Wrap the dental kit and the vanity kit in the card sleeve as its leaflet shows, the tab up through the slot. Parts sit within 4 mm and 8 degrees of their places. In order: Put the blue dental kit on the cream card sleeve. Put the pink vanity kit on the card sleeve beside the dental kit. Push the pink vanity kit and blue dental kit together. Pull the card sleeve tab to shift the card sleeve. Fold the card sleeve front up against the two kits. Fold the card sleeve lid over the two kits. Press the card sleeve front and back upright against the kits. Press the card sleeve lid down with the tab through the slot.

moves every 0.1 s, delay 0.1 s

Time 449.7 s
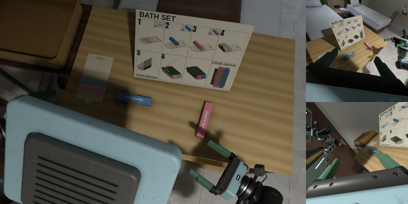C572 R533683268420507559557538573110e561743195 L442648293573549547552505415110e347665297

hold
B500502499
B499506498
B498511496
B496517494
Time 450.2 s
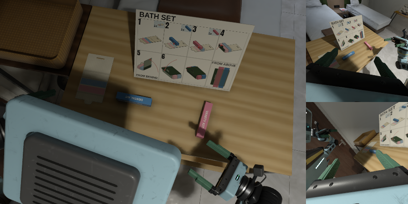C572 R532683268420507560557538573110e560743195 L441648293573549547551505414110e346665298

B495523491
B495527490
B495530489
B494533488
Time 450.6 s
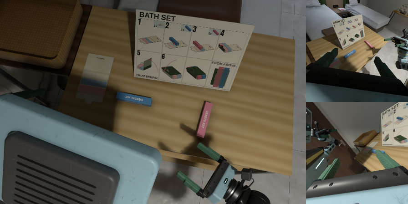C572 R523683266422507562559537571110e551743193 L433648294575549545549505413110e339665301

B493535486
B493536486
B494536486
B494535487
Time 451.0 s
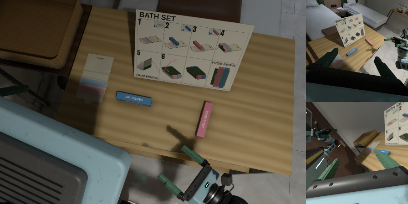C572 R510683264424507565562537569110e535743190 L422648296576549542546505411110e328665307

B494533488
B494530489
B495526490
B496521492
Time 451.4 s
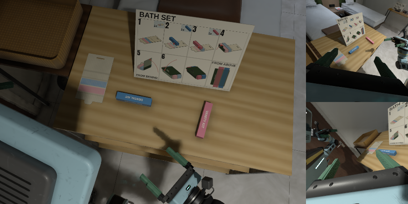C572 R498683264427507568565537567110e520743189 L411648298578549539542505410110e318665312

B497516494
B498511496
B499506498
hold
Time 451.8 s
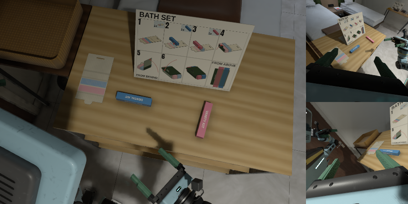C572 R493683263428507569566537565110e512743188 L406648299579549538541505409110e312665316

hold
hold
hold
hold
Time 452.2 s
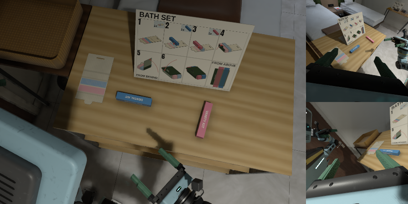C572 R493683263428507569566538565110e512743188 L407648299578549538541505409110e312665316

hold
R501500502
R502501506501499499500
R503503511501498499500
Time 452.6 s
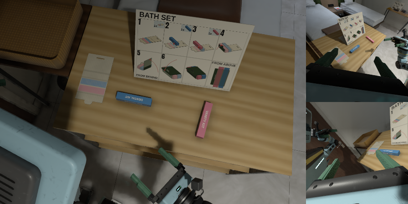C572 R493683264428507569566537566110e512743188 L406648299578549538541505409110e312665316

R503504516501497499500e502500516
R503505522502496498500e503499523
R503507528503495496500e504497526
R502509532502494495500e506494528
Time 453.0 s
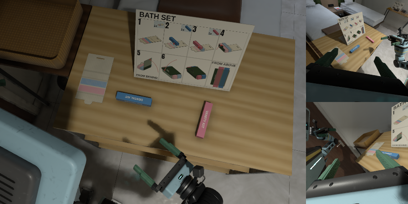C572 R494685272424507565563534570110e513742195 L406648299578549538541505409110e312665316

R499510536502493494500e506492531
R495512540502492493500e506490534
R492514543501491491500e506488536
R489517544501490489500
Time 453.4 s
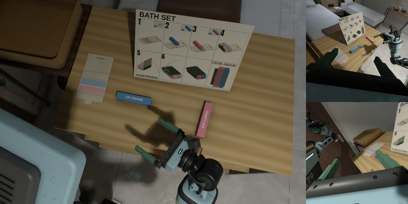C572 R493689288418512555557525578110e516739208 L406648299578549538541505409110e312665316

R486519544501490487500
R485520542500490485500
R484521540499489484500
R485523537499489483500e506475534
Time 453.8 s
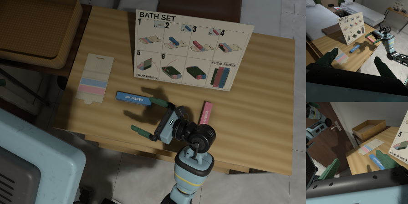C572 R487698307414529541547514587110e518732225 L406648299578549538541505409110e312665316

R487524533499489482500e506473530
R492523528499490482500e505473527
R495522524499491482500e503473525
R499521521498492483500e502475522
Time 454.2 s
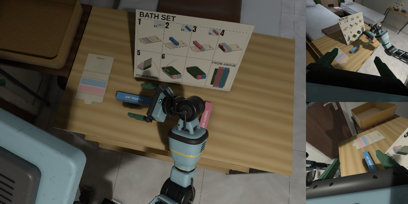C572 R482708321419552526534505594110e520720239 L406648299578549538541505409110e312665316

R503517517498493484500e501476520
R506515513498493486500e500479516
R507512510499495488500e501481512
R506509507499496490500e501485509
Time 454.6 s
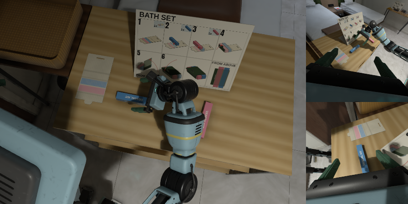C572 R483715328430569516523501597110e520710248 L406648299578549538541505409110e312665316

R506506505499497492500e500489507
R504504503499498495500e500493505
hold
R501500500
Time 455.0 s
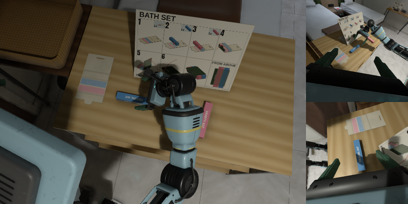C572 R485718330437576512519500598110e520705251 L406649299578549538541505409110e312665316

hold
hold
R500501500500500500460
R500506500500500500460
R500512500500500500460
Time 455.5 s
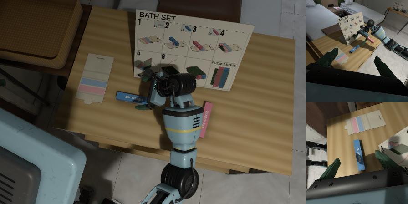C572 R485718330437576513519500598099e520705251 L406648299578549538541505409110e312665316

R500520500500501500472
R500524500
R500522500
R500515501
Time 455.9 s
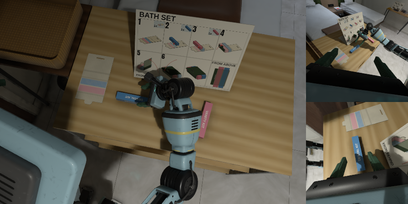C572 R485727329437576513520500598064e520708249 L406648299578549538541505409110e312665316

R500509500
R500505500
hold
hold
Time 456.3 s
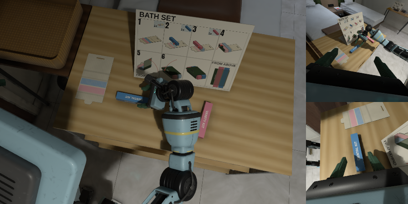C572 R485730330437576513520500598064e520710248 L406648299578549538541505409110e312665316

hold
R497503501
R494508501
R489516503
R485521504
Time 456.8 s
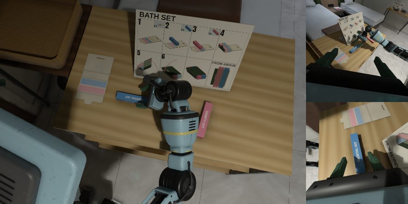C572 R483733330437576513520500598064e519711248 L406648299578549538541505409110e312665316

R484523504
R486520503500500499500
R490513502
R495507501
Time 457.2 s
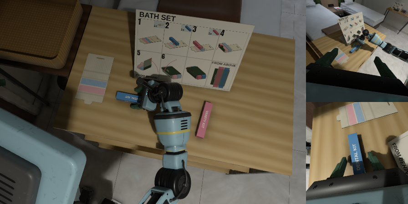C572 R477741332437577513520500598064e515714249 L406648299578549538541505409110e312665316

hold
R500501500
R500500500500500500461
hold
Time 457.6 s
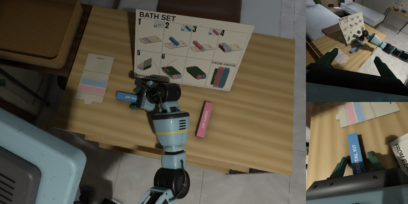C572 R476743332437577513520500598064e515715249 L406648299578549538541505409110e312665316

hold
hold
hold
hold
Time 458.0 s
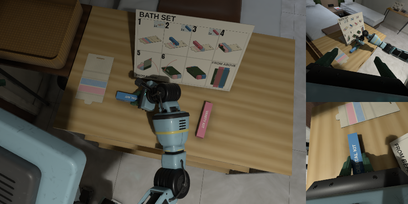C572 R476743332437577513520500598029e515715249 L406648299578549538541505409110e312665316

R500499500
R500494500500500500493
R499486500500500500504
R496475502
R489470505
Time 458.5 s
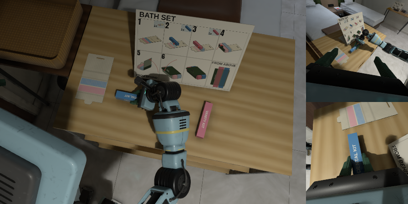C572 R476738332437577513520500598029e515714249 L406648299578549538541505409110e312665316

R474478512500499500500
R460492518
R453499521e469497522
R452501521e467497522
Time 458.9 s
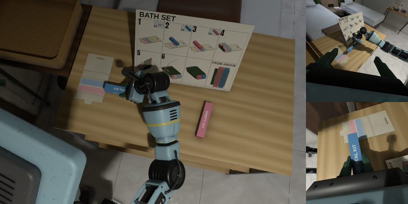C572 R463731338437577512519500598029e510710256 L406648299578549538541505409110e312665316

R453502521
R454502521
R459501519501499500500
R466501516
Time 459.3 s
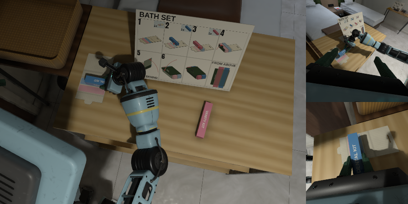C572 R442732346437577512519500598029e496707265 L406648299578549538541505409110e312665316

R475501512
R483500508
R491500504
R496500502
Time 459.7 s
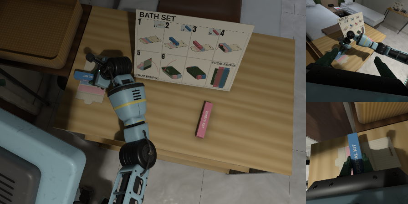C572 R433732351437577512518500598029e486703270 L406648299578549538541505409110e312665316

R498500501
hold
hold
hold
R498506500
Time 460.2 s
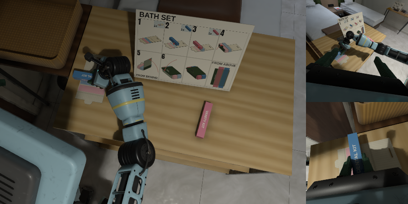C572 R432732351437577512518499598029e485702271 L406648299578549538541505409110e312665316

R496512500499499501500
R496519500
R499522500500500500500
R500519499
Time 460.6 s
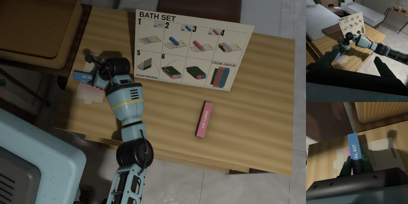C572 R430737351436576511517501598029e484703271 L406648299578549538541505409110e312665316

R500510500500500500515
R500504500
R500501500
hold
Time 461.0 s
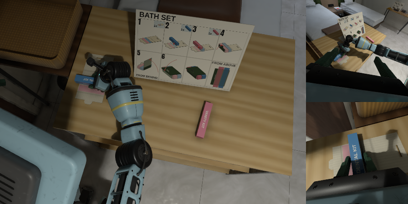C572 R430742351436576511517501598044e483705270 L406648299578549538541505409110e312665316

R501499500
R503495500
R507489499
R514479497
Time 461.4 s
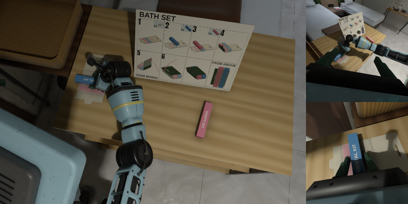C572 R431741351436576511517500598044e483705270 L406648299578549538541505409110e312665316

R521471496500501500520
R529473492500505500500e525504490
R534481488500510500500
R537492486500514500500
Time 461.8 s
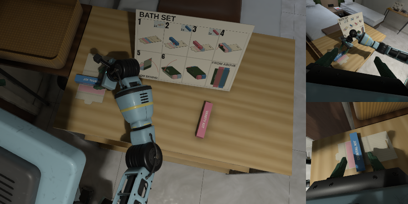C572 R442730349437576515523500597064e491704268 L406648299579549538541505409110e312665316

R538498485500516500500
R538501484500517500500
R537500484500518500500
R537501484500518500500
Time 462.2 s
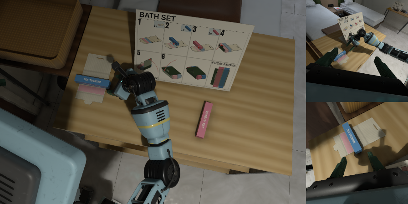C572 R458729342443577530546500589064e506712257 L406648299579549538541505409110e312665316

R537501484500517501500e523514471
R538501484500517501500e520512471
R539501484500517500500e520509471
R539500484500517500500
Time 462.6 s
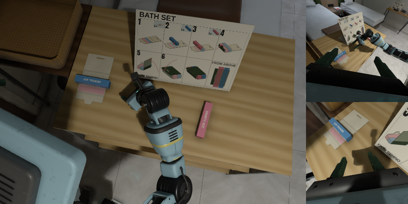C572 R475729335452576544568500573064e517718244 L406648299579549538541505409110e312665316

R538501483500517500500
R538501483500517500500
R539501483500517500500
R539500484500517500500
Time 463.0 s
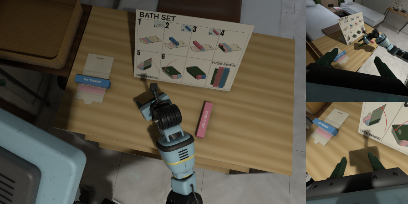C572 R490729329464576554583500556064e525721231 L406648299579549538541505409110e312665316

R539501483500517500500
R539501483500517500500
R539500483500517499500e508501475
R539500483500518499500
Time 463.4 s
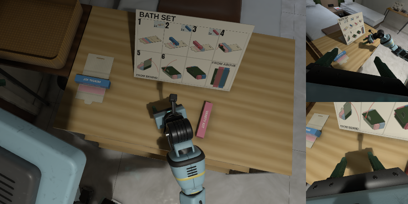C572 R509729321481576562596500530064e531720219 L406648299579549538541505409110e312665316

R539501482500518500500
R539501482500517500500
R539501482500517500500
R539500482500517500500
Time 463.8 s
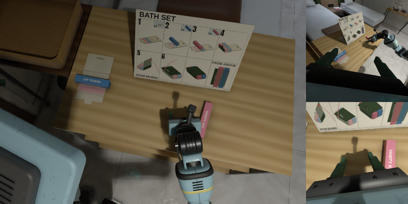C572 R526730313498576565600500503064e535720208 L406648299578549538541505409110e312665316

R539500482500517500500
R537501483500516500500
R533501484500515500500
R524500488500511500500
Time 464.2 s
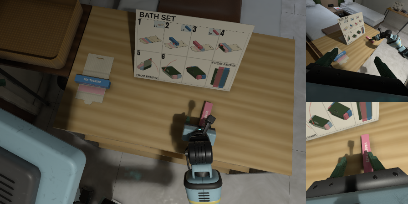C572 R542730306513576564598501479064e537718200 L406648299578549538541505409110e312665316

R515500492499507499500
R509500496499504499500
R506500498500503500500
R504500498
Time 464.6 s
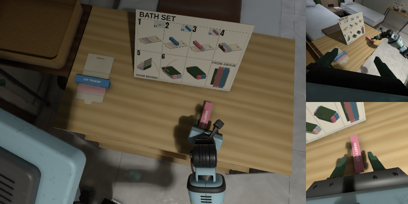C572 R549730303520576562595500469064e538717197 L406648299578549538541505409110e312665316

hold
hold
hold
R500504503
R501509506
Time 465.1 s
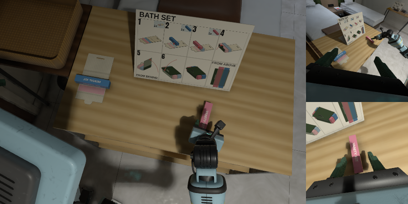C572 R550730302521576562595500468064e538717196 L406648299578549538541505409110e312665316

R502516510
R503520514
R503521514
R502519513
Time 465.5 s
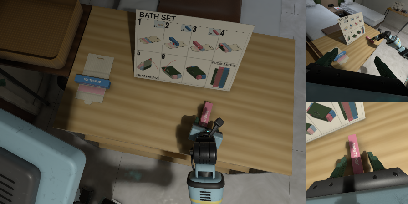C572 R550736306520576562595500468064e536719199 L406648299578549538541505409110e312665316

R502513508
R501506504
R501502501
hold
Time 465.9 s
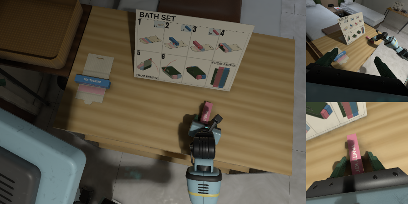C572 R551742310520576562595500468064e534722202 L406648299578549538541505409110e312665316

R500500500
R500500500500500500461
hold
hold
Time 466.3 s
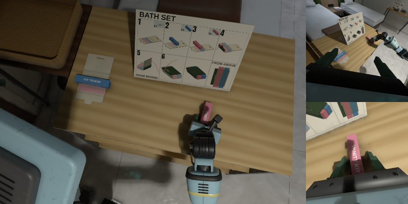C572 R551742310521576562595500468057e534722202 L406648299578549538541505409110e312665316

hold
hold
R500500500500500500493
R500499500
R500493500
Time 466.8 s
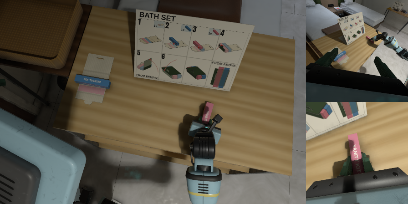C572 R551742310521576562595500468029e534722202 L406648299578549538541505409110e312665316

R499485500
R495475502500498500500
R488469504500496500500
R474478508500490500500
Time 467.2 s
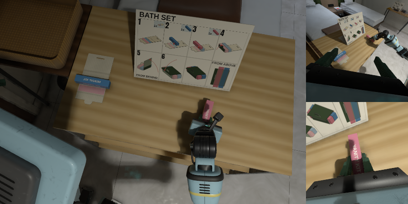C572 R550734311519576562595500470029e536720203 L406648299578549538541505409110e312665316

R461491511500484500500
R455498513500482500500e494506513
R454500514500482500500
R453501514500482500500
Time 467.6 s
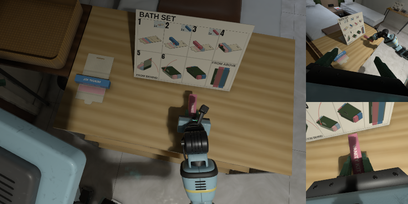C572 R533730315505576565600500492029e535719208 L406649299578549538541505409110e312665316

R454501513500482501500
R454501512500482501500
R454501512500481500500
R454500512500481500500
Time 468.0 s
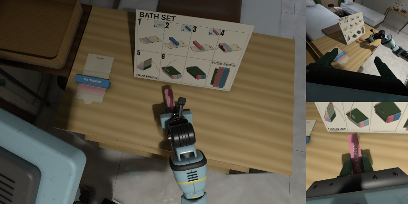C572 R513731321487576564598500520029e532721215 L406648299578549538541505409110e312665316

R455500512500482500500
R455500512500482501500
R455501511500482501500
R455501511500482500500
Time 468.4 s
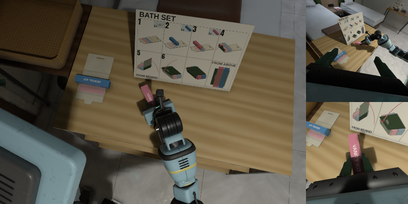C572 R493731326470576558589500546029e528722225 L406648299578549538541505409110e312665316

R455500511500482500500
R455500511500482500500
R455501511500482500500e479499527
R455500511500482500500e477498528
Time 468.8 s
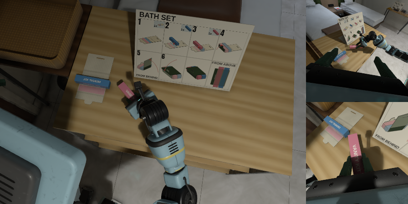C572 R473731330456576548573500568029e521721236 L406648299578549538541505409110e312665316

R455500510500482500500
R456500510500482500500
R456500510500482501500
R456500510500482501500
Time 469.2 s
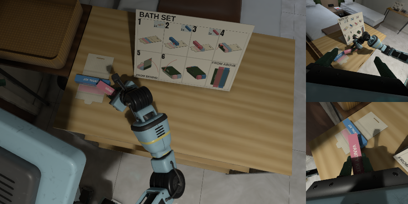C572 R454731335444576534552500586029e511719248 L406648299578549538541505409110e312665316

R457501510500483500500
R460500509500484500500
R464500508500485500500
R473500506500489500500
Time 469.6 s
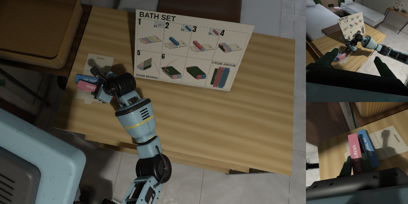C572 R435731339437576518528500596029e499714259 L406648299578549538541505409110e312665316

R483500504500493500500
R490500502500496500500
R494500502500498500500
R497500501500499500500
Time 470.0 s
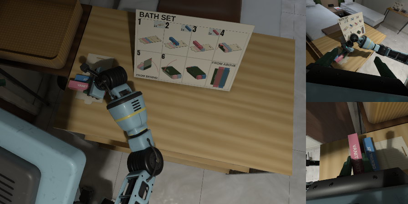C572 R428731340436576511518500598029e492711265 L406648299578549538541505409110e312665316

hold
hold
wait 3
L501499501499500499500
L503497502499499497500
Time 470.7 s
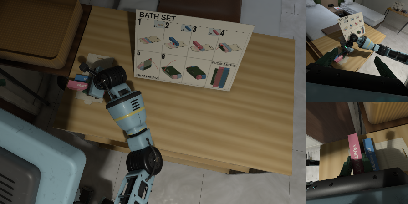C572 R428731340436576511518500598029e492710265 L406648299579549538541504409110e312665316

L504495503498498495500
L506492504497497494500
L508489506496497492500e500499500
L510488507495496490500e500499500
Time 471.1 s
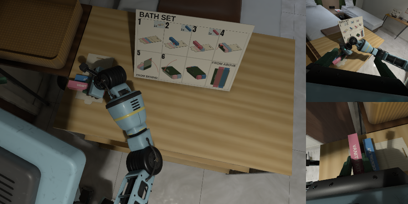C572 R428731340436576511518500598029e492710265 L409646301581544538544498410110e313666316

L510486508494496488500e500503501
L511483509494496486500e501503501
L511480510493496484500e501502500
L512479511492496482500e503504501
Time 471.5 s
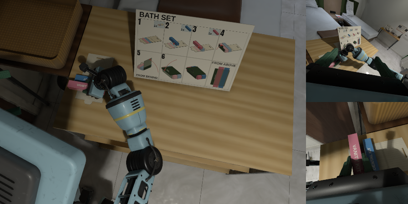C572 R428731340436576511518500598029e492710265 L413639305586532540547481414110e313666316

L512477512492496481500e503503501
L512475512492497480500e502503501
L511473512491498479500e502505502
L510473513491499478500e504506502
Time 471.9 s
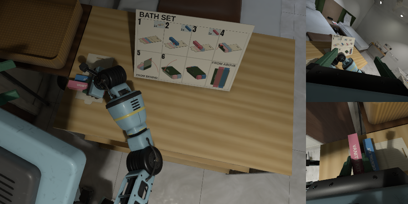C572 R428731340436576511518500598029e492710265 L418628310590511541542457420110e314667317

L510473512491500478500e504504502
L509472511491502477500e503503501
L507472509492504477500e502503500
L506473507493505478500e502506502
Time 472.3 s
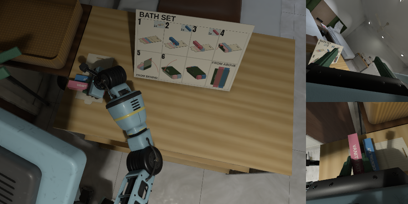C572 R428731340436576511518500598029e492710265 L423616315591486540523435427110e316669318

L505476505494507479500e505507502
L506478503494509480500e504508503
L506481501495511481500e504506502
L506485496496514483500e504505501
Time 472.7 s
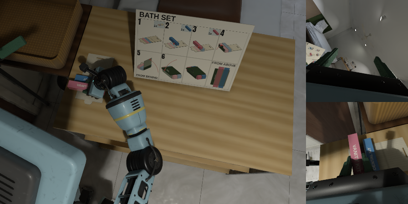C572 R428731340436576511518500598029e492710265 L425606317587462532493426433110e317671319

L507490493497516486500e504508502
L509496489498517489500e505506502
L511502484499519493500e505506502
L513508479500521497500e506505502
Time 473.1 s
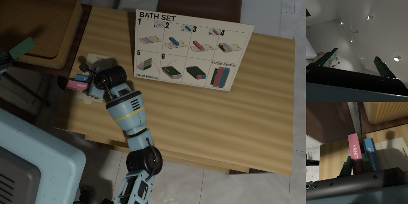C572 R428731340436576511518500598029e492710265 L429603313584447513463428441110e319674319

L516516475501522501500e507506503
L518525469502523506500e508504503
L520533464502523511500
L520540459503523515500e511499503
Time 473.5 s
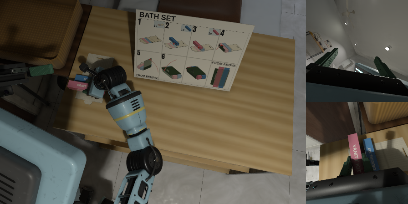C572 R428731340436576511518500598029e492710265 L436611301585451483449427455110e322676320

L519549456504523519500e511501504
L517559457505522524500e511501504
L513565458506520528500e512498504
L509570460507517531500e513495504
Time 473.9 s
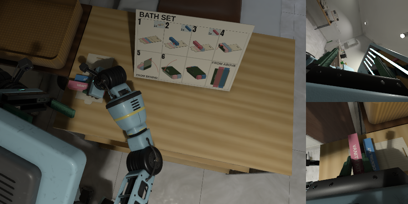C572 R428731340436576511518500598029e492710265 L444634283585479452460415466110e327677322

L504574466508513534500e514495504
L499576473509509535500e514495504
L495576482511505535500e517493503
L490573491512502535500e515492503
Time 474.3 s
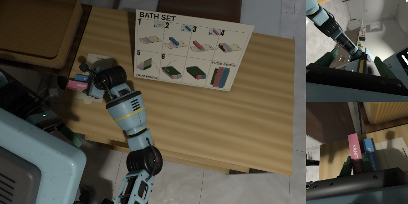C572 R428731340436576511518500598029e492710265 L445666269574527438499409459110e334675324

L487569499514498534500e515492503
L485565506515494532500e517492502
L484558514516490529500e514491502
L483550520518488526500e514493502
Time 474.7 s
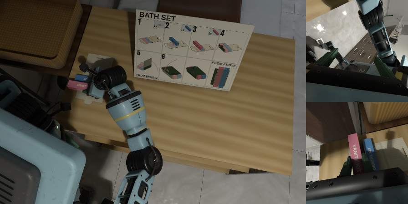C572 R428731340436576511518500598029e492710265 L440696269553570452543429444110e340672325

L483543525518486523500e515495501
L484536527519485519500e513493501
L484529529519484516500e513493500
L485522529519483513500e513495500
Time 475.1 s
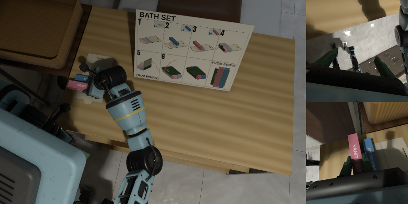C572 R428731340436576511518500598029e492710265 L433714280533593483573463443110e346670325

L487516529518484510500e511495500
L489511528517485508500e510493500
L490507526516485506500e509493500
L491504524516486503500e508497500
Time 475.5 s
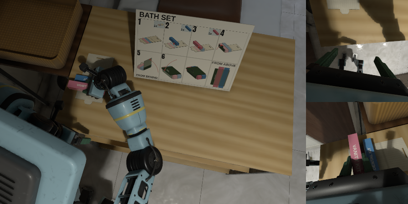C572 R428731340436576511518500598029e492710265 L427720293520597515589488457110e350668325

L493501521515488502500
L494499519513489501500
R500499500 L495498516511491500500
L495498513509492500500
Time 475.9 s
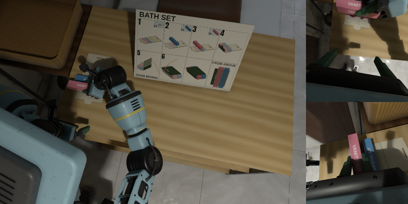C572 R428731340436576511518500598029e492710265 L424721302513592537596498472110e354666325

L496497511508494500500
L497498508506495500500
L499498505504497499500
L499499503503498500500
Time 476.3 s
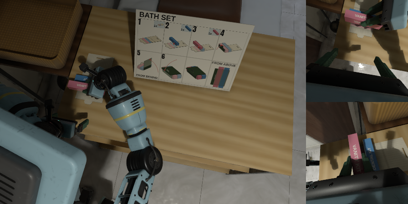C572 R428731340436576511518500598029e492710265 L423720306510588547598500480110e355664325

hold
L500500500500500500500
hold
hold
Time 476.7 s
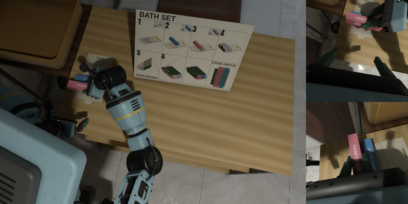C572 R428731340436576511518500598029e492711265 L422720307509587549598500482110e356664325

R500506500
R501514499
R502521499
R503523499
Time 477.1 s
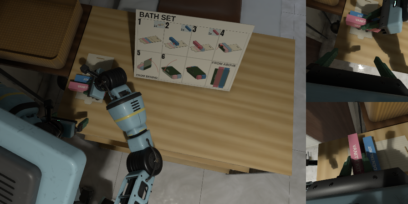C572 R428735340436576511517500598029e492712265 L422720307509587549598500482110e356664325

R502518499
R501511500501500500510
R500504500501500500507
hold
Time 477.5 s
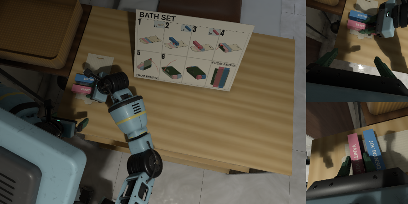C572 R429742340436576512518500598038e492715263 L422720307509587549598500482110e356664325

hold
R500499500
R500493500
R500486500e498496502
R501482500 Le500503500
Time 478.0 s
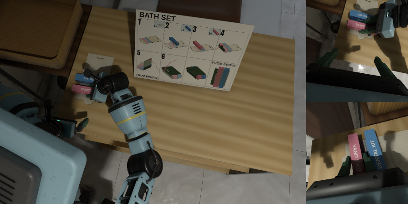C572 R429741340436576512517500598036e492715263 L422720307509587549598500482110e356664325

R502482500
R502486501
R502490503500499500540
R501494505500499502540
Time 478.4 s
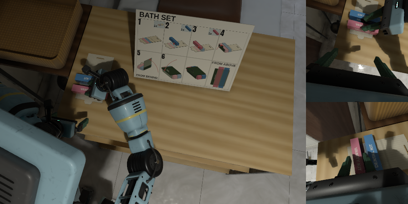C572 R429734340436576512518500598036e492712264 L422720307509587549598500482110e356665325

R501497507500500504540
R502499508501501504540
R502500508501500502533
R501501507500500501500
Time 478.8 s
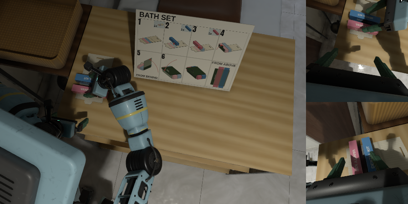C572 R430732342433573511517500599076e491711265 L422720307509587549598500482110e356665325

R500503506500500501500
R500508505
R500511504
R500513503
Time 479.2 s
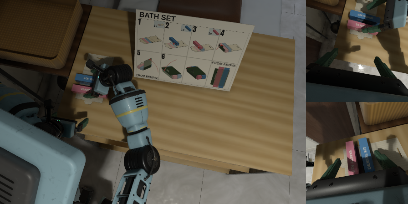C572 R430733345431572512517500599101e489709266 L422720307509587549598500482110e356665325

R499514503
R500511503
R500507503
hold
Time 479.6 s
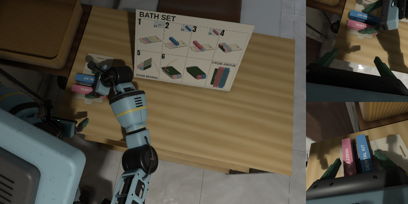C572 R430739347431572512517500599101e488710266 L422720307509587549598500482110e356665325

hold
hold
R501500500500500500460
R501500500500500500460
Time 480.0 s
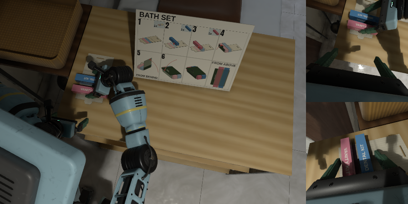C572 R430739347432572512517500599101e487710266 L422720306509587549598500482110e356665325

R500500500500500500460
R500500500500500500473
hold
hold
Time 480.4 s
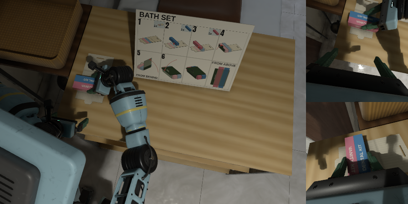C572 R430739347431572512517500599059e487710266 L422720307509587549598500482110e356665325

hold
hold
R500501500500500500510
hold
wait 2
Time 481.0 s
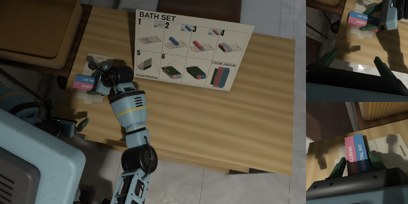C572 R430740347431572512517500599069e487710266 L422720307509587549598500482110e356665325

R501497500
R503492499
R506488499 L501502502498500500460
R509486498500500498500 L502506507495500501460
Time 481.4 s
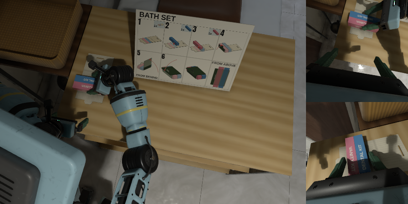C572 R431738347431572512517500599069e488710266 L422720307509587549598500482110e356665325

R514486498 L504511513491500502460
R520489498499500498500 L505515519487500502465
R523494497499500498460 L506519522484500502500
R522497497500500499460 L506520524482499503500
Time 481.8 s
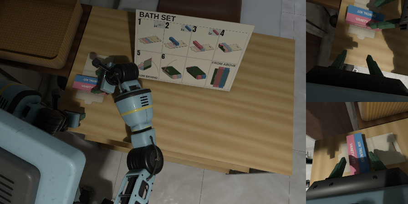C572 R438732346434574512517500599069e492707266 L424725313506594535598500482054e351668325

R517500498500500500460 L507519524482499503500
R511500499500500500471 L507517523484500503500
R505500499 L505515519486500502500
L504512514489500501500
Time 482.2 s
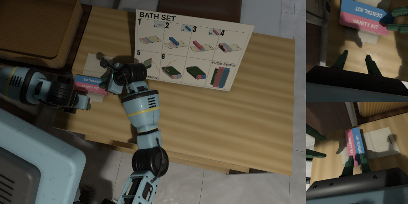C572 R444732345434574512517500599020e496707265 L427733323501600510598500482054e349675325

L503507510493500501500
L502504505497500501500
L501502502499500500500
hold
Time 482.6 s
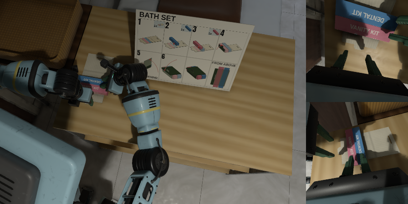C572 R445732345434574512517500599020e497707265 L428736327500600500598500482054e351678325

hold
hold
L501505502
L501511503
L502517504500501501500
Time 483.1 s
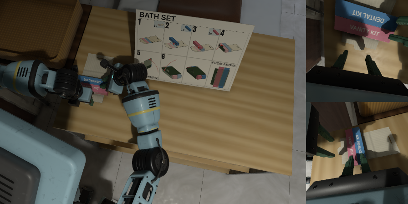C572 R445732345434574512517500599020e497707265 L428737327501600500598500482054e351678325

L503520504
L502516503
L501509502
L501503501
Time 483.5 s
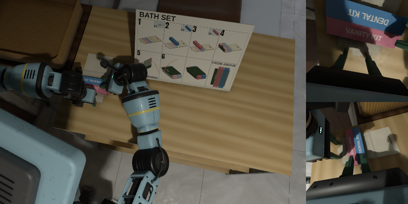C572 R445732345434574512517500599020e497707265 L429744329499600500598501482054e353682325

hold
L500501500
L500501500500500500475
hold
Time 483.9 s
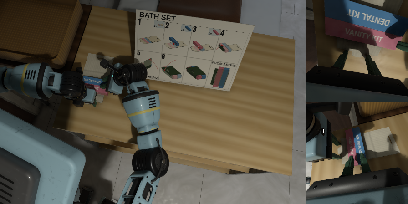C572 R445732345434574512517500599020e497707265 L429745329500600500598500482054e353682325

hold
hold
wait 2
L499500500500500500493
L499498500500500500504
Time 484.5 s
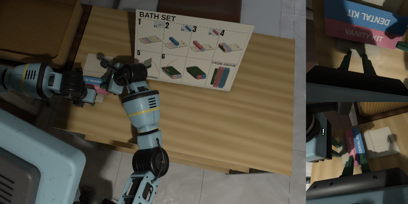C572 R445732345434574512517500599020e497707265 L429745329500600500598500481033e353682325

R500500498 L500497499
R501500495 L501498496
R502501491e505510493 L502499490
R502500486 L502500486500501500500e502496501
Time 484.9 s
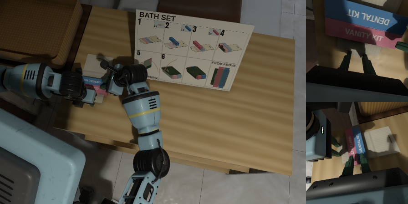C572 R445732344434574512517500599020e498708264 L429744328500600500598500482033e353682325

R502500481500501500500 L502499482e503498500
R503499478 L502499478e502499500
R502500476 L503500476500501500500e504501500
R502501475 L503501475
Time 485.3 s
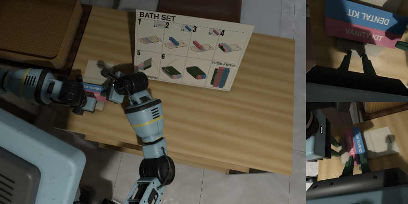C572 R446732335435575513518499598020e502714258 L430744319500600500598500481033e353681325

R503500476499501500500 L502500477
R503500479 L502500480499501500500
R502500484 L502500485
R501500489500500501500 L501500489
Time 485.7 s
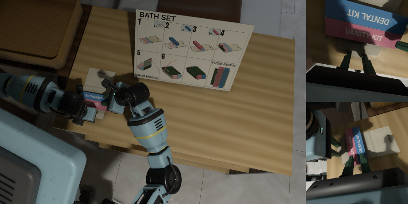C572 R447732326435575513520500598020e508719251 L431744310500600500598500479033e356682325

R501500494 L500500494
L500500497
hold
R500500500
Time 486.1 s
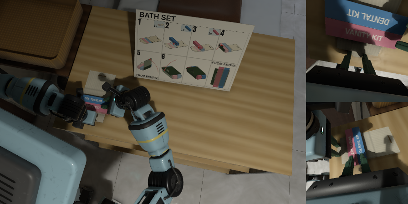C572 R448732323434574513520500598020e510720249 L431744307500600499598500479033e357683325

hold
R497500500501500503500
R493500502502499508500
R490501503502499512500 L500500500501500500500
R487502503502499513500
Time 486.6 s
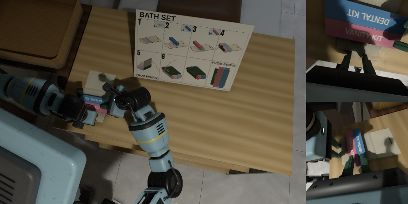C572 R446732324430570514519500598020e509722248 L431744307500600499598500479033e357683325

R487504502502500511500
R490507502502500508500
R493508501501500505500
R496507501
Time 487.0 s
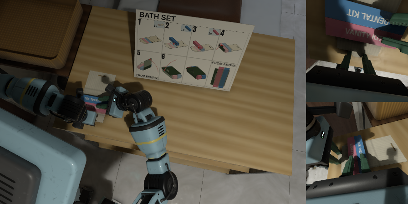C572 R441734325420558515518500598020e506727246 L431744307500600500598500479033e357683325

R498506501
R498507500
L500499501499500500500
R500507499 L500498501498500501500
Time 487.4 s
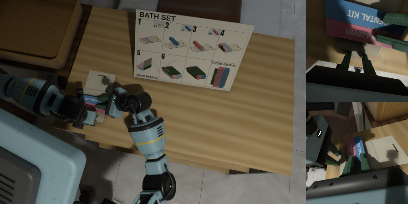C572 R440735325418555516518500598020e504728245 L431744307500600500598500479033e357683325

L501496501496500501500
L501493501492500502500
L501491502489500502500
L501491503489500502500
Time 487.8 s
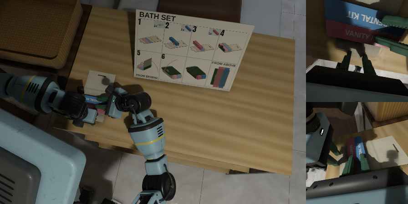C572 R440735325418555516518500598020e504728245 L431743308498600493598500479033e357683325

L501492503490500502500
L501492504490500502500
L501494503492500502521
L501497502
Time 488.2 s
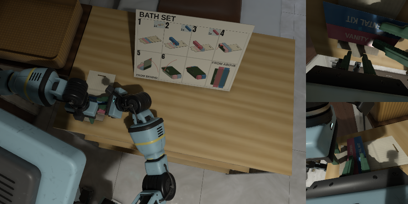C572 R440735325418555516518500598020e504728245 L432740309495597476598500479033e358684324

hold
hold
L499503499505500499500
L499507496512499498500
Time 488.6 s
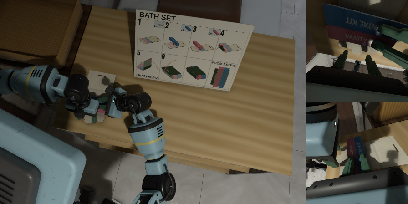C572 R440735325418555516518500598020e504728245 L432739309494596473598500479054e358684324

L499511494516499496500
L499513496518500496500
L499511501514500497500
L501507504
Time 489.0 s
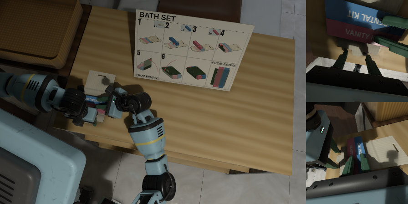C572 R440735325418555516518500598020e504728245 L431743307498600494598500480054e357683325

L501502505
L501498504500500500500
L501495505e499492501
L501494505e499491501
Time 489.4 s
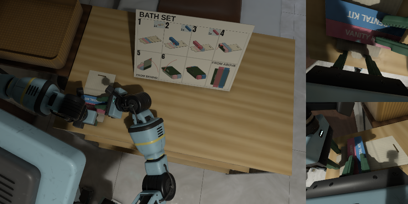C572 R440735325418555516518500598020e504728245 L432744308500600500598500480054e357683325

L501494505e501496500
L501493506
L502493507
L502493508
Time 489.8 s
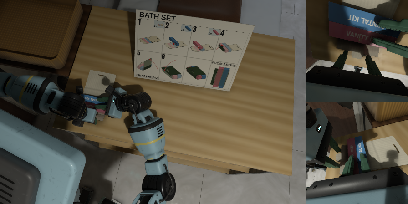C572 R440735325418555516518500598020e504728245 L432741309500600499598500480054e357681325

L502494508
L502495509
L502496510
L503497511
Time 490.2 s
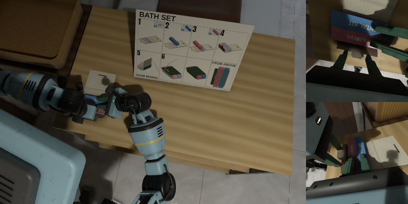C572 R440735325418555516518500598020e504728245 L432739312500600500598500480054e357679325

L502499510
L502500508
L501500507
L501500506
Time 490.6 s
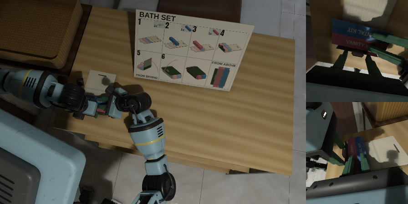C572 R440735325418555516518500598020e504728245 L433738315500600500598500480054e357679325

L501500504
hold
hold
R501507501
hold
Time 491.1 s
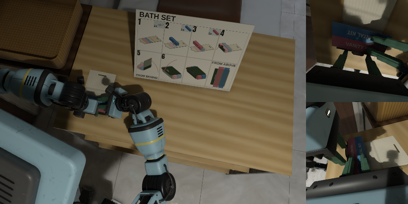C572 R440735325418555516518500598020e504728245 L433738316500600500598500480054e357679325

L499499497
L498497492
L497494487
L496492483
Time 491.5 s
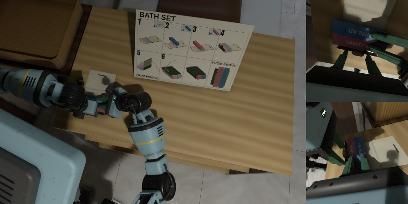C572 R440735325418555516518500598020e504728245 L433737314500600500598500480054e357678325

L496493484
L498495489
L499498494
L500499496
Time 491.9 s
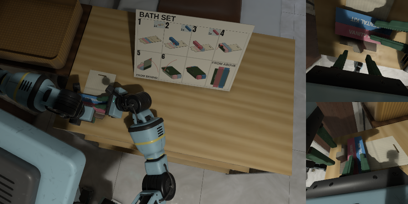C572 R440735325418555516518500598020e504728245 L431734308500600500598500480054e357677325

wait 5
L500501501
hold
hold
hold
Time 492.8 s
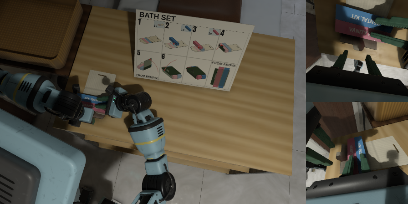C572 R440735325418555516518500598020e504728245 L431734307500600500598500480054e357677325

L501504502
L501507503500501500500
L501511505
L501514506
L501512504
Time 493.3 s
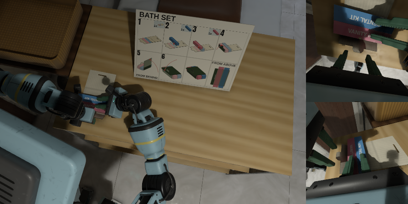C572 R440735325418555516518500598020e504728245 L432737308500600500598500479054e357679325

L501507503
L501503504
L501501505
L501499505
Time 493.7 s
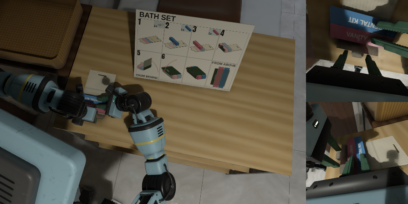C572 R440735325418555516518500598020e504728245 L432740310500600500598500479054e357680325

L501498505
L502497507
L502497508
L502497509
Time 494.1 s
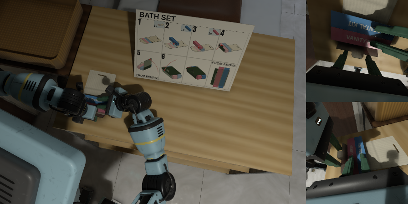C572 R440735325418555516518500598020e504728245 L432739312500600500598500479054e357680325

L502498509
L502499508
L501500506
L501500505
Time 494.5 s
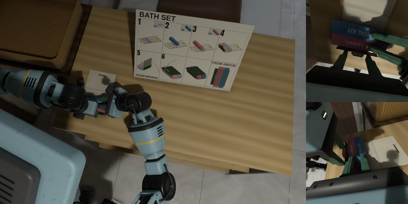C572 R440735325418555516518500598020e504728245 L433738315500600500598500479054e357679325

L501500504
L501500503
hold
hold
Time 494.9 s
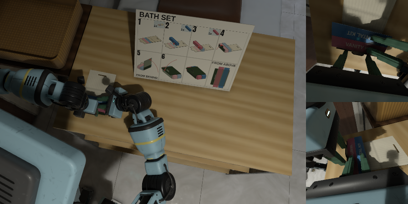C572 R440735325418555516518500598020e504728245 L433738316500600500598500479054e357679325

L499495501501504498500e496493501
R501506500 L498488502502508496500
R502502500499501498500 L498484504504512495500
R504497499 L498484506504515494500
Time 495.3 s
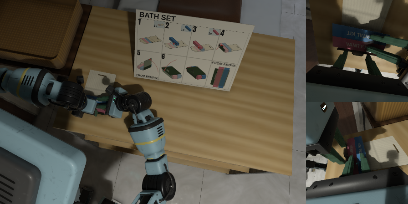C572 R440735325418555516518500598020e504728245 L433736316502600501597499475054e355677325

R508493498499500497500 L500489511504516493500
R512491497499500496540 L502494516504516492500
R518493495499500495540 L502499518504516492500
R522495494499500494540 L503500519504516493500
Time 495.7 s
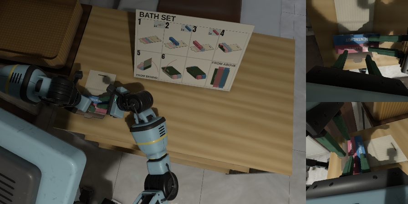C572 R443733325420558515519500598021e507726246 L433730321513599506587491452054e349675325

R521499495499500493540 L506500518504516493500
R518503496499500493530 L507500518504516492540
R511508498498500494500 L508501517504516492540
R505512499498500495500e498501500 L509501517504516493540
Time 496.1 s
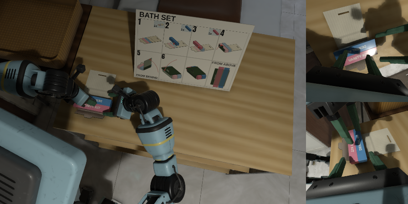C572 R452732322426566515519499598078e512723244 L435730329526596507572486432056e344677325

R500515500499500496500 L512501516504516493529
R497516500500500497500 L513502515504516492500
R496514501 L513502515504516492500
R496511501500500500470 L513501516504516493500
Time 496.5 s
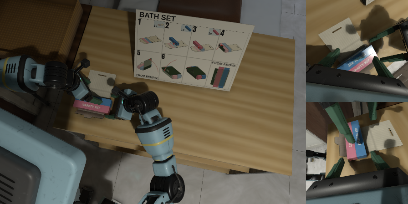C572 R452738322431571514519500598080e511724244 L440731336538593505551484416100e343680325

L513501515504516493500
L513501515504516492500
R500500500 L512502514504516492500
L513502514504516492500
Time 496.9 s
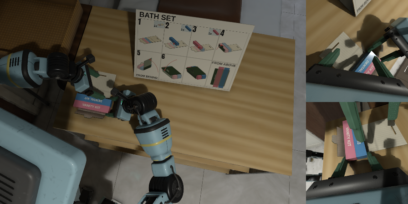C572 R451741323431571514519500598058e510725244 L445731343548588500528485405100e344684324

L513503514504516493500
L512504513504516493500
L511508509504516492500
R500501500 L510513505504515492500
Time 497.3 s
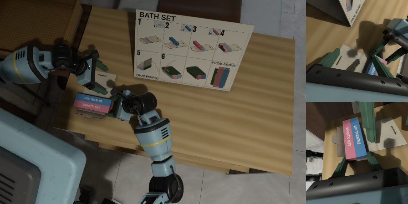C572 R451741323431571514519500598058e510725244 L450732349556582492502489401100e349688324

R500503500499500498500 L508515502504513494500
R500505500499500496500 L506514500503511495500
L504510499502507497500
L502505500501503498500
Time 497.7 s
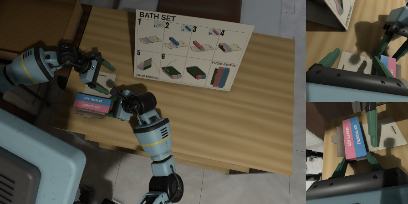C572 R451741323432572514519500598058e510724244 L454738350561577484481495402100e353694323

hold
L500501501
hold
hold
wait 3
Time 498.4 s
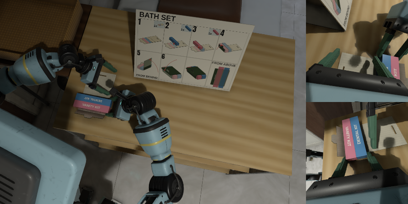C572 R451741323432572514519500598058e510724244 L455740350562576484479496402100e353695322

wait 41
L500501500
L499505501
L498509501
L499509501
L499507501
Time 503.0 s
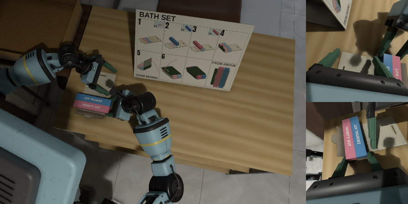C572 R451741323432572514519500598058e510724244 L454741351562576484479496402100e353696322

L499504499
L499501497
L499499497
L500497498
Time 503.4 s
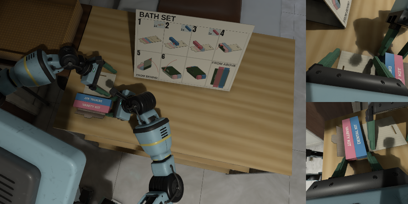C572 R451741323432572514519500598058e510724244 L454743350562576484479497402100e352697322

L500495500
L500496500
L501501502
L501506503
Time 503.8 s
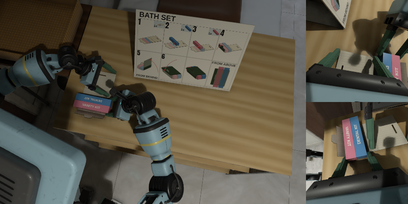C572 R451741323432572514519500598058e510724244 L454741350562576484479496402100e352696322

L500506501e501497501
L499501499e498496501
L500496498
L500492498
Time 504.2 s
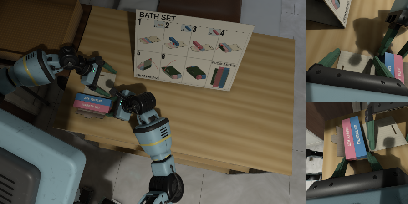C572 R451741323432572514519500598058e510724244 L454743350562576484479496402100e352696322

L500488498
L500485497
L499482495
L498480493
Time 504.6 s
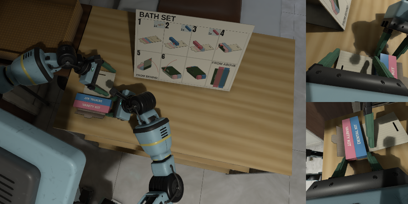C572 R451741323432572514519500598058e510724244 L454738349562576484479496402100e351694323

L498478489
L497477486
L496478483
L496480480
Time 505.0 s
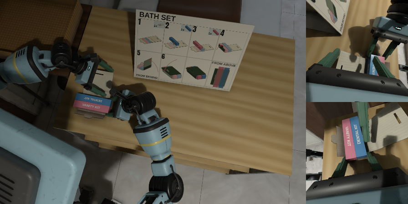C572 R451741323432572514519500598058e510724244 L453728345563576484479497402101e348689324

L495483477
L494485475
L494489473
L494493472
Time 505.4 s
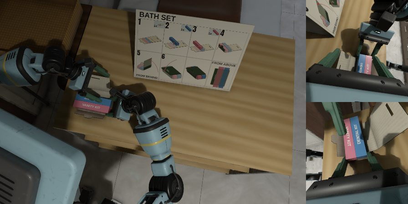C572 R451741323432572514519500598058e510724244 L451720335562576484479497402100e342686324

L494496472
L494499473
L494503473
L494505473
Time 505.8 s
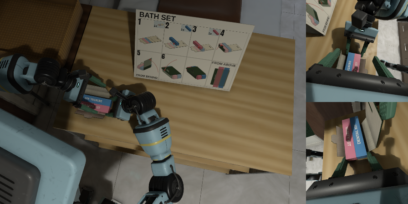C572 R451741323432572514519500598058e510724244 L448718323563576484479497402100e338685323

L493507473e493499499
L493509473
L493513477
L494517481
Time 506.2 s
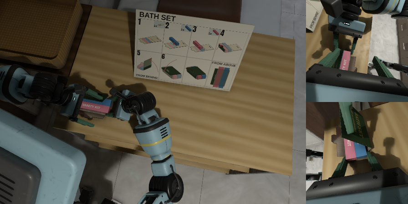C572 R451741323432572514519500598058e510724244 L445721311563576484479497402100e334685323

L495520487499500501500
L496519492
L497517495
L498515497
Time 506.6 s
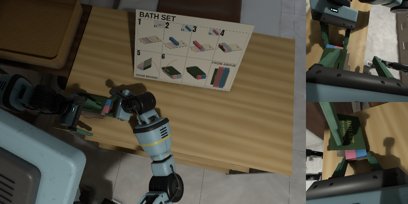C572 R451741323432572514519500598058e510724244 L443728305562576484479496402100e332689322

L498510499
L499506500
L500503500
L500502500
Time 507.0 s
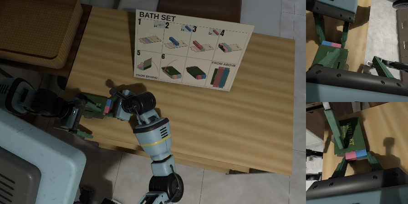C572 R451741323432572514519500598058e510724244 L442733304562577483479496402100e332692321

hold
hold
hold
hold
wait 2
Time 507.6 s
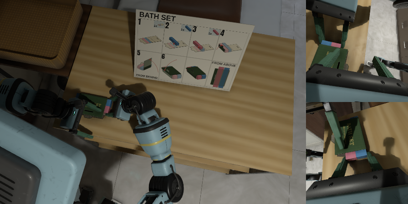C572 R451741323432572514519500598058e510724244 L442733304562577483479496402100e332692321

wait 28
L500496502
L501491504
L502487509
L503484514
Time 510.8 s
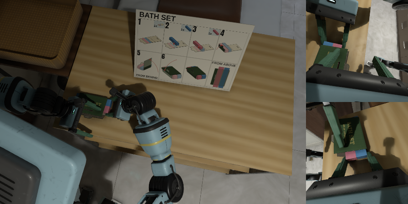C572 R451741323432572514519500598058e510724244 L442730305562577483479496402100e332691321

L504482519
L505482524
L505485527e505489503
L503489528500500500510
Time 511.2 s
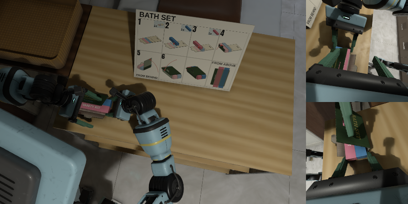C572 R451741323432572514519500598058e510724244 L444723314562577483479496402100e333687322

L500494523
L497498518501500500500
L488500519
L478501523501500499500
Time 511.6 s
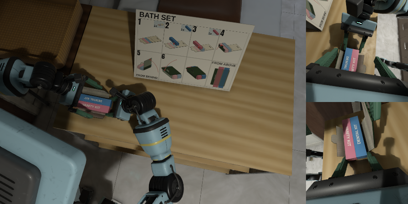C572 R451741323432572514519500598058e510724244 L443720323562577484478497402110e334685323

L466502519501500498500
L458503513501500498500
L454505509501500498500
L456510508501500498500e459500481
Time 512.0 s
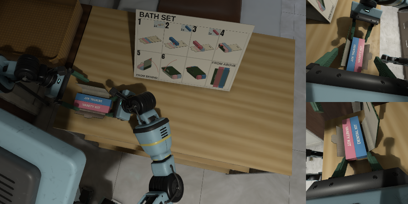C572 R451741323432572514519500598058e510724244 L428721330564576485478499402110e321686319

L469523505500500498500e471504484
L484535502500500498500
L495537500499500498500
L501531499
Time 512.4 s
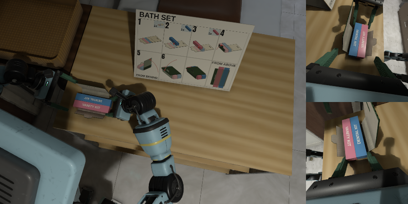C572 R451741323432572514519500598058e510724244 L416732332566574486478500402110e308689312

L503523499500500499500
L502516500
L501509500500500499500
L501504501
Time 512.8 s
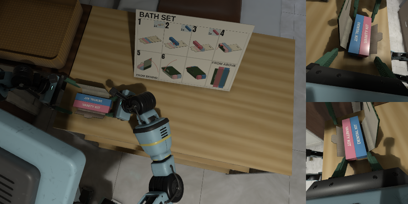C572 R451741323432572514519500598058e510724244 L417741331567572485478500402110e309694311

L501502501
hold
hold
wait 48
L501502497500499500500
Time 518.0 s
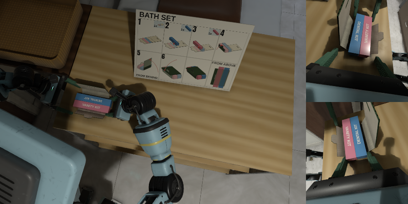C572 R451741323432572514519500598058e510724244 L417742332568572485478500402110e309694311

L503503495499498500500
L505502496499499498500
L507500498499500496500
L508500498499500494500
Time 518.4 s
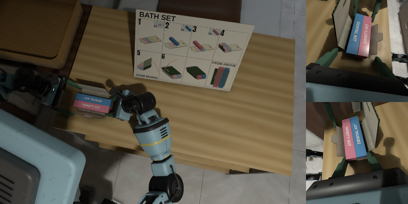C572 R451741323432572514519500598058e510724244 L418743330569571486480500402110e309695311

L509500499499500493500
L507500500498500493500
L506499502499500494500
hold
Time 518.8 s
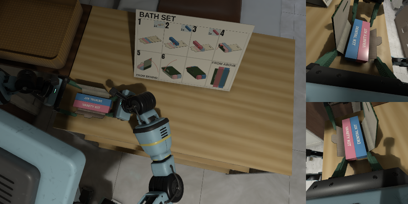C572 R451741323432572514519500598058e510724244 L422742329575564484480500402110e309698310

L502500501500500499500
hold
L500500501500499500460
L500500501500499500460
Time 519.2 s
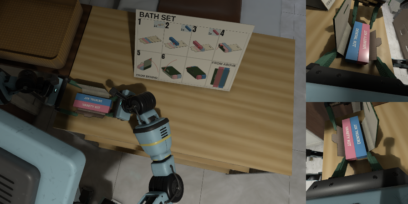C572 R451741323432572514519500598058e510724244 L422742330577562484480500402110e310699310

hold
hold
hold
hold
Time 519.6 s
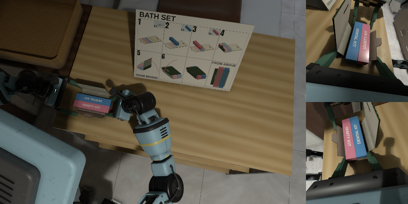C572 R451741323432572514519500598058e510724244 L422742330577562485481500402109e309699310

L500502500500500500466
hold
hold
hold
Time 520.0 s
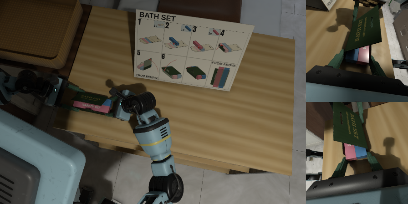C572 R451741323432572514519500598058e510724244 L422742330577562485481500402071e309699310

hold
L500501500500500500497
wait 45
R500502500
R500500500500500500500
R500500500500500501500
R500500501
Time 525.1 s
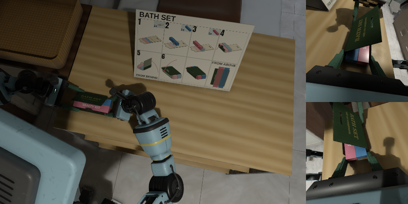C572 R451741323432572514519500598058e510724244 L422742330577561485481500402070e309699309

hold
R500500501500500500518
hold
hold
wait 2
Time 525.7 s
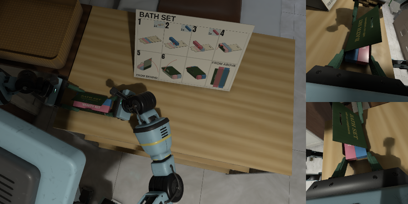C572 R451741323432572514519500598058e510724244 L422742330577561485481500402070e309699309

hold
hold
hold
R500499500
R502493499
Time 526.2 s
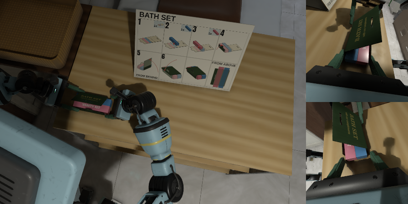C572 R451741323432572514519500598076e510724244 L422742330577561485481500402070e309699309

R505486499500500499500
R508476499
R509467498500500498460
R506460500501500497460
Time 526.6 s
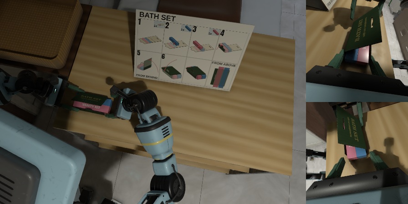C572 R453735322433573514519500598076e512721245 L422742330577561485481500402070e309699309

R501457502502500497460
R495457503503500496460
R490461504504500496460e495482518
R478476507503500498471
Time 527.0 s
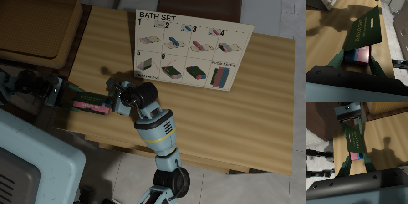C572 R454717323436576516520496598029e514712251 L422742330577561485481500402070e309699309

R470492509502500499500
R473507503502500499500
R482515494504500499500
R490518486508500499500
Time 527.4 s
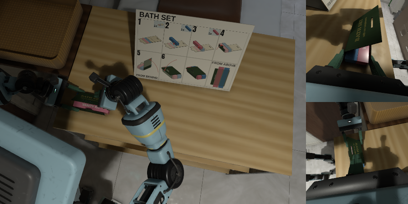C572 R444712325439577519519491598000e509710256 L422742330578561485480500402070e309699310

R494517482512500498500
R496518481514500497500
R497519483515500497500
R498521486514500497500
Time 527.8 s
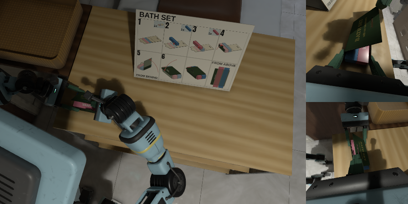C572 R440719318441574531519475595000e512719248 L422742330577561485481500402070e309699309

R498522490512500497500
R499519494508500498500
R499514497
R499509499
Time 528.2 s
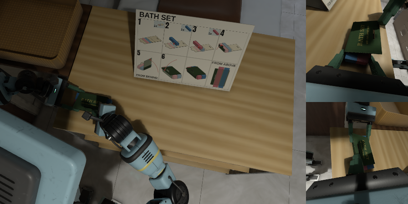C572 R440728313444569545518458589000e515727237 L422742330578561485481500402070e309699309

R500505500
hold
hold
hold
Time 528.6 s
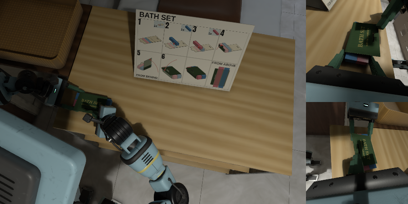C572 R439730313443569545518457589000e515728236 L422742330578561485481500402070e309699309

R500503500
R500506500
R500507500
R500507500
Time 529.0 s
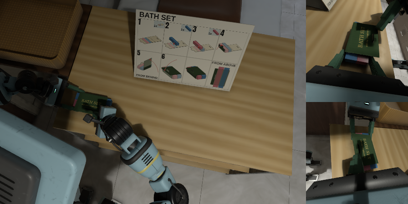C572 R439732313443569545518458589000e515728235 L422742330578561485481500402070e309699309

R500507500
R501508500
hold
hold
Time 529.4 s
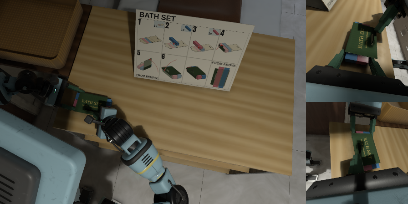C572 R439734313443569545518457589000e515729234 L422742330578561485481501402070e309699309

R500503501 L500501500499501501522
hold
hold
hold
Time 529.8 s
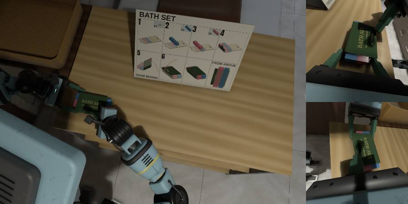C572 R439734313443569545518457589000e515729233 L422742330577562484480500402091e309699310

R500502500 L500499501500500500512
R502497499498500500500 L497496502
R504491499496500500500 L492492502501500501500
R506480498494500501500 L485486502501500503500
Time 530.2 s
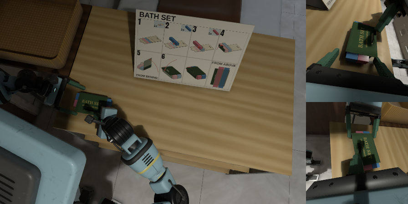C572 R440733312443570544518459589000e515729234 L421741330577562484480500402104e309699310

R509472496492500502540 L480479501501500505500
R517469495491500502540 L480470497501500506500e486476498
R527470496491500502540 L481463492501500507500
R535471496491500502540e514482504 L482460489501500507500
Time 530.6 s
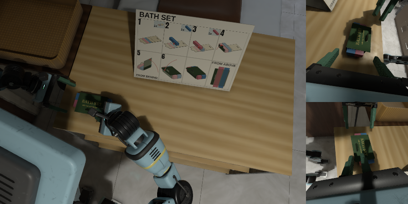C572 R446722311442573535519470594029e518723238 L413731330572568486480500402104e304691308

R538473497491500502540 L484461488501501507500
R534478498493499502539 L486466490501501506500
R528482498494500501500 L489473492501500505500
R520487498496500501500 L492481495
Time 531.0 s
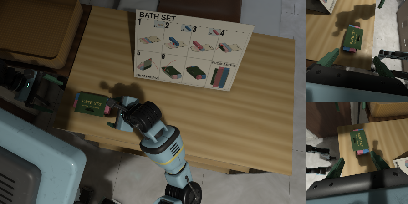C572 R461711310440575526519482596087e524715239 L407715325565575487480500402104e299682307

R514491499497500501500 L495487496500500502500
R508495500498500500500 L497492498
R504498501 L499496499
R501500500 L499499500
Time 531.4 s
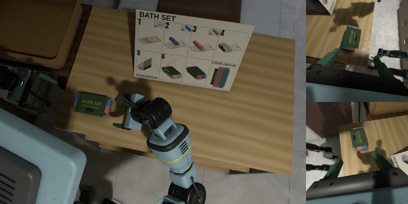C572 R467708309439576523519486597090e527711239 L405710323563577487481500402104e298680306

hold
hold
hold
hold
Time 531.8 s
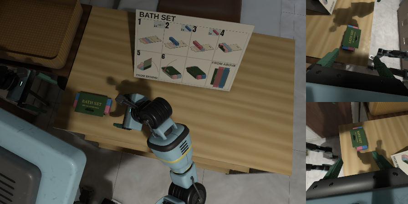C572 R467708309439576523519486597090e527711239 L404709323563576487480500402104e298679306

L500500500
hold
hold
hold
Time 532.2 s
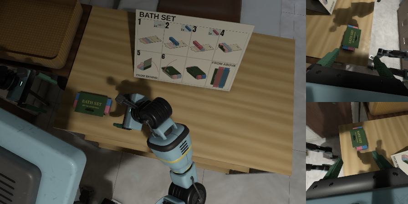C572 R467708309439576523519486597090e527711239 L404709323563576487480500402104e298679306

hold
hold
hold
hold
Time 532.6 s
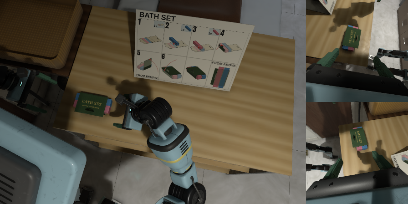C572 R467708309439576523519486597090e527711239 L404709323563576487480500402104e298679306

done
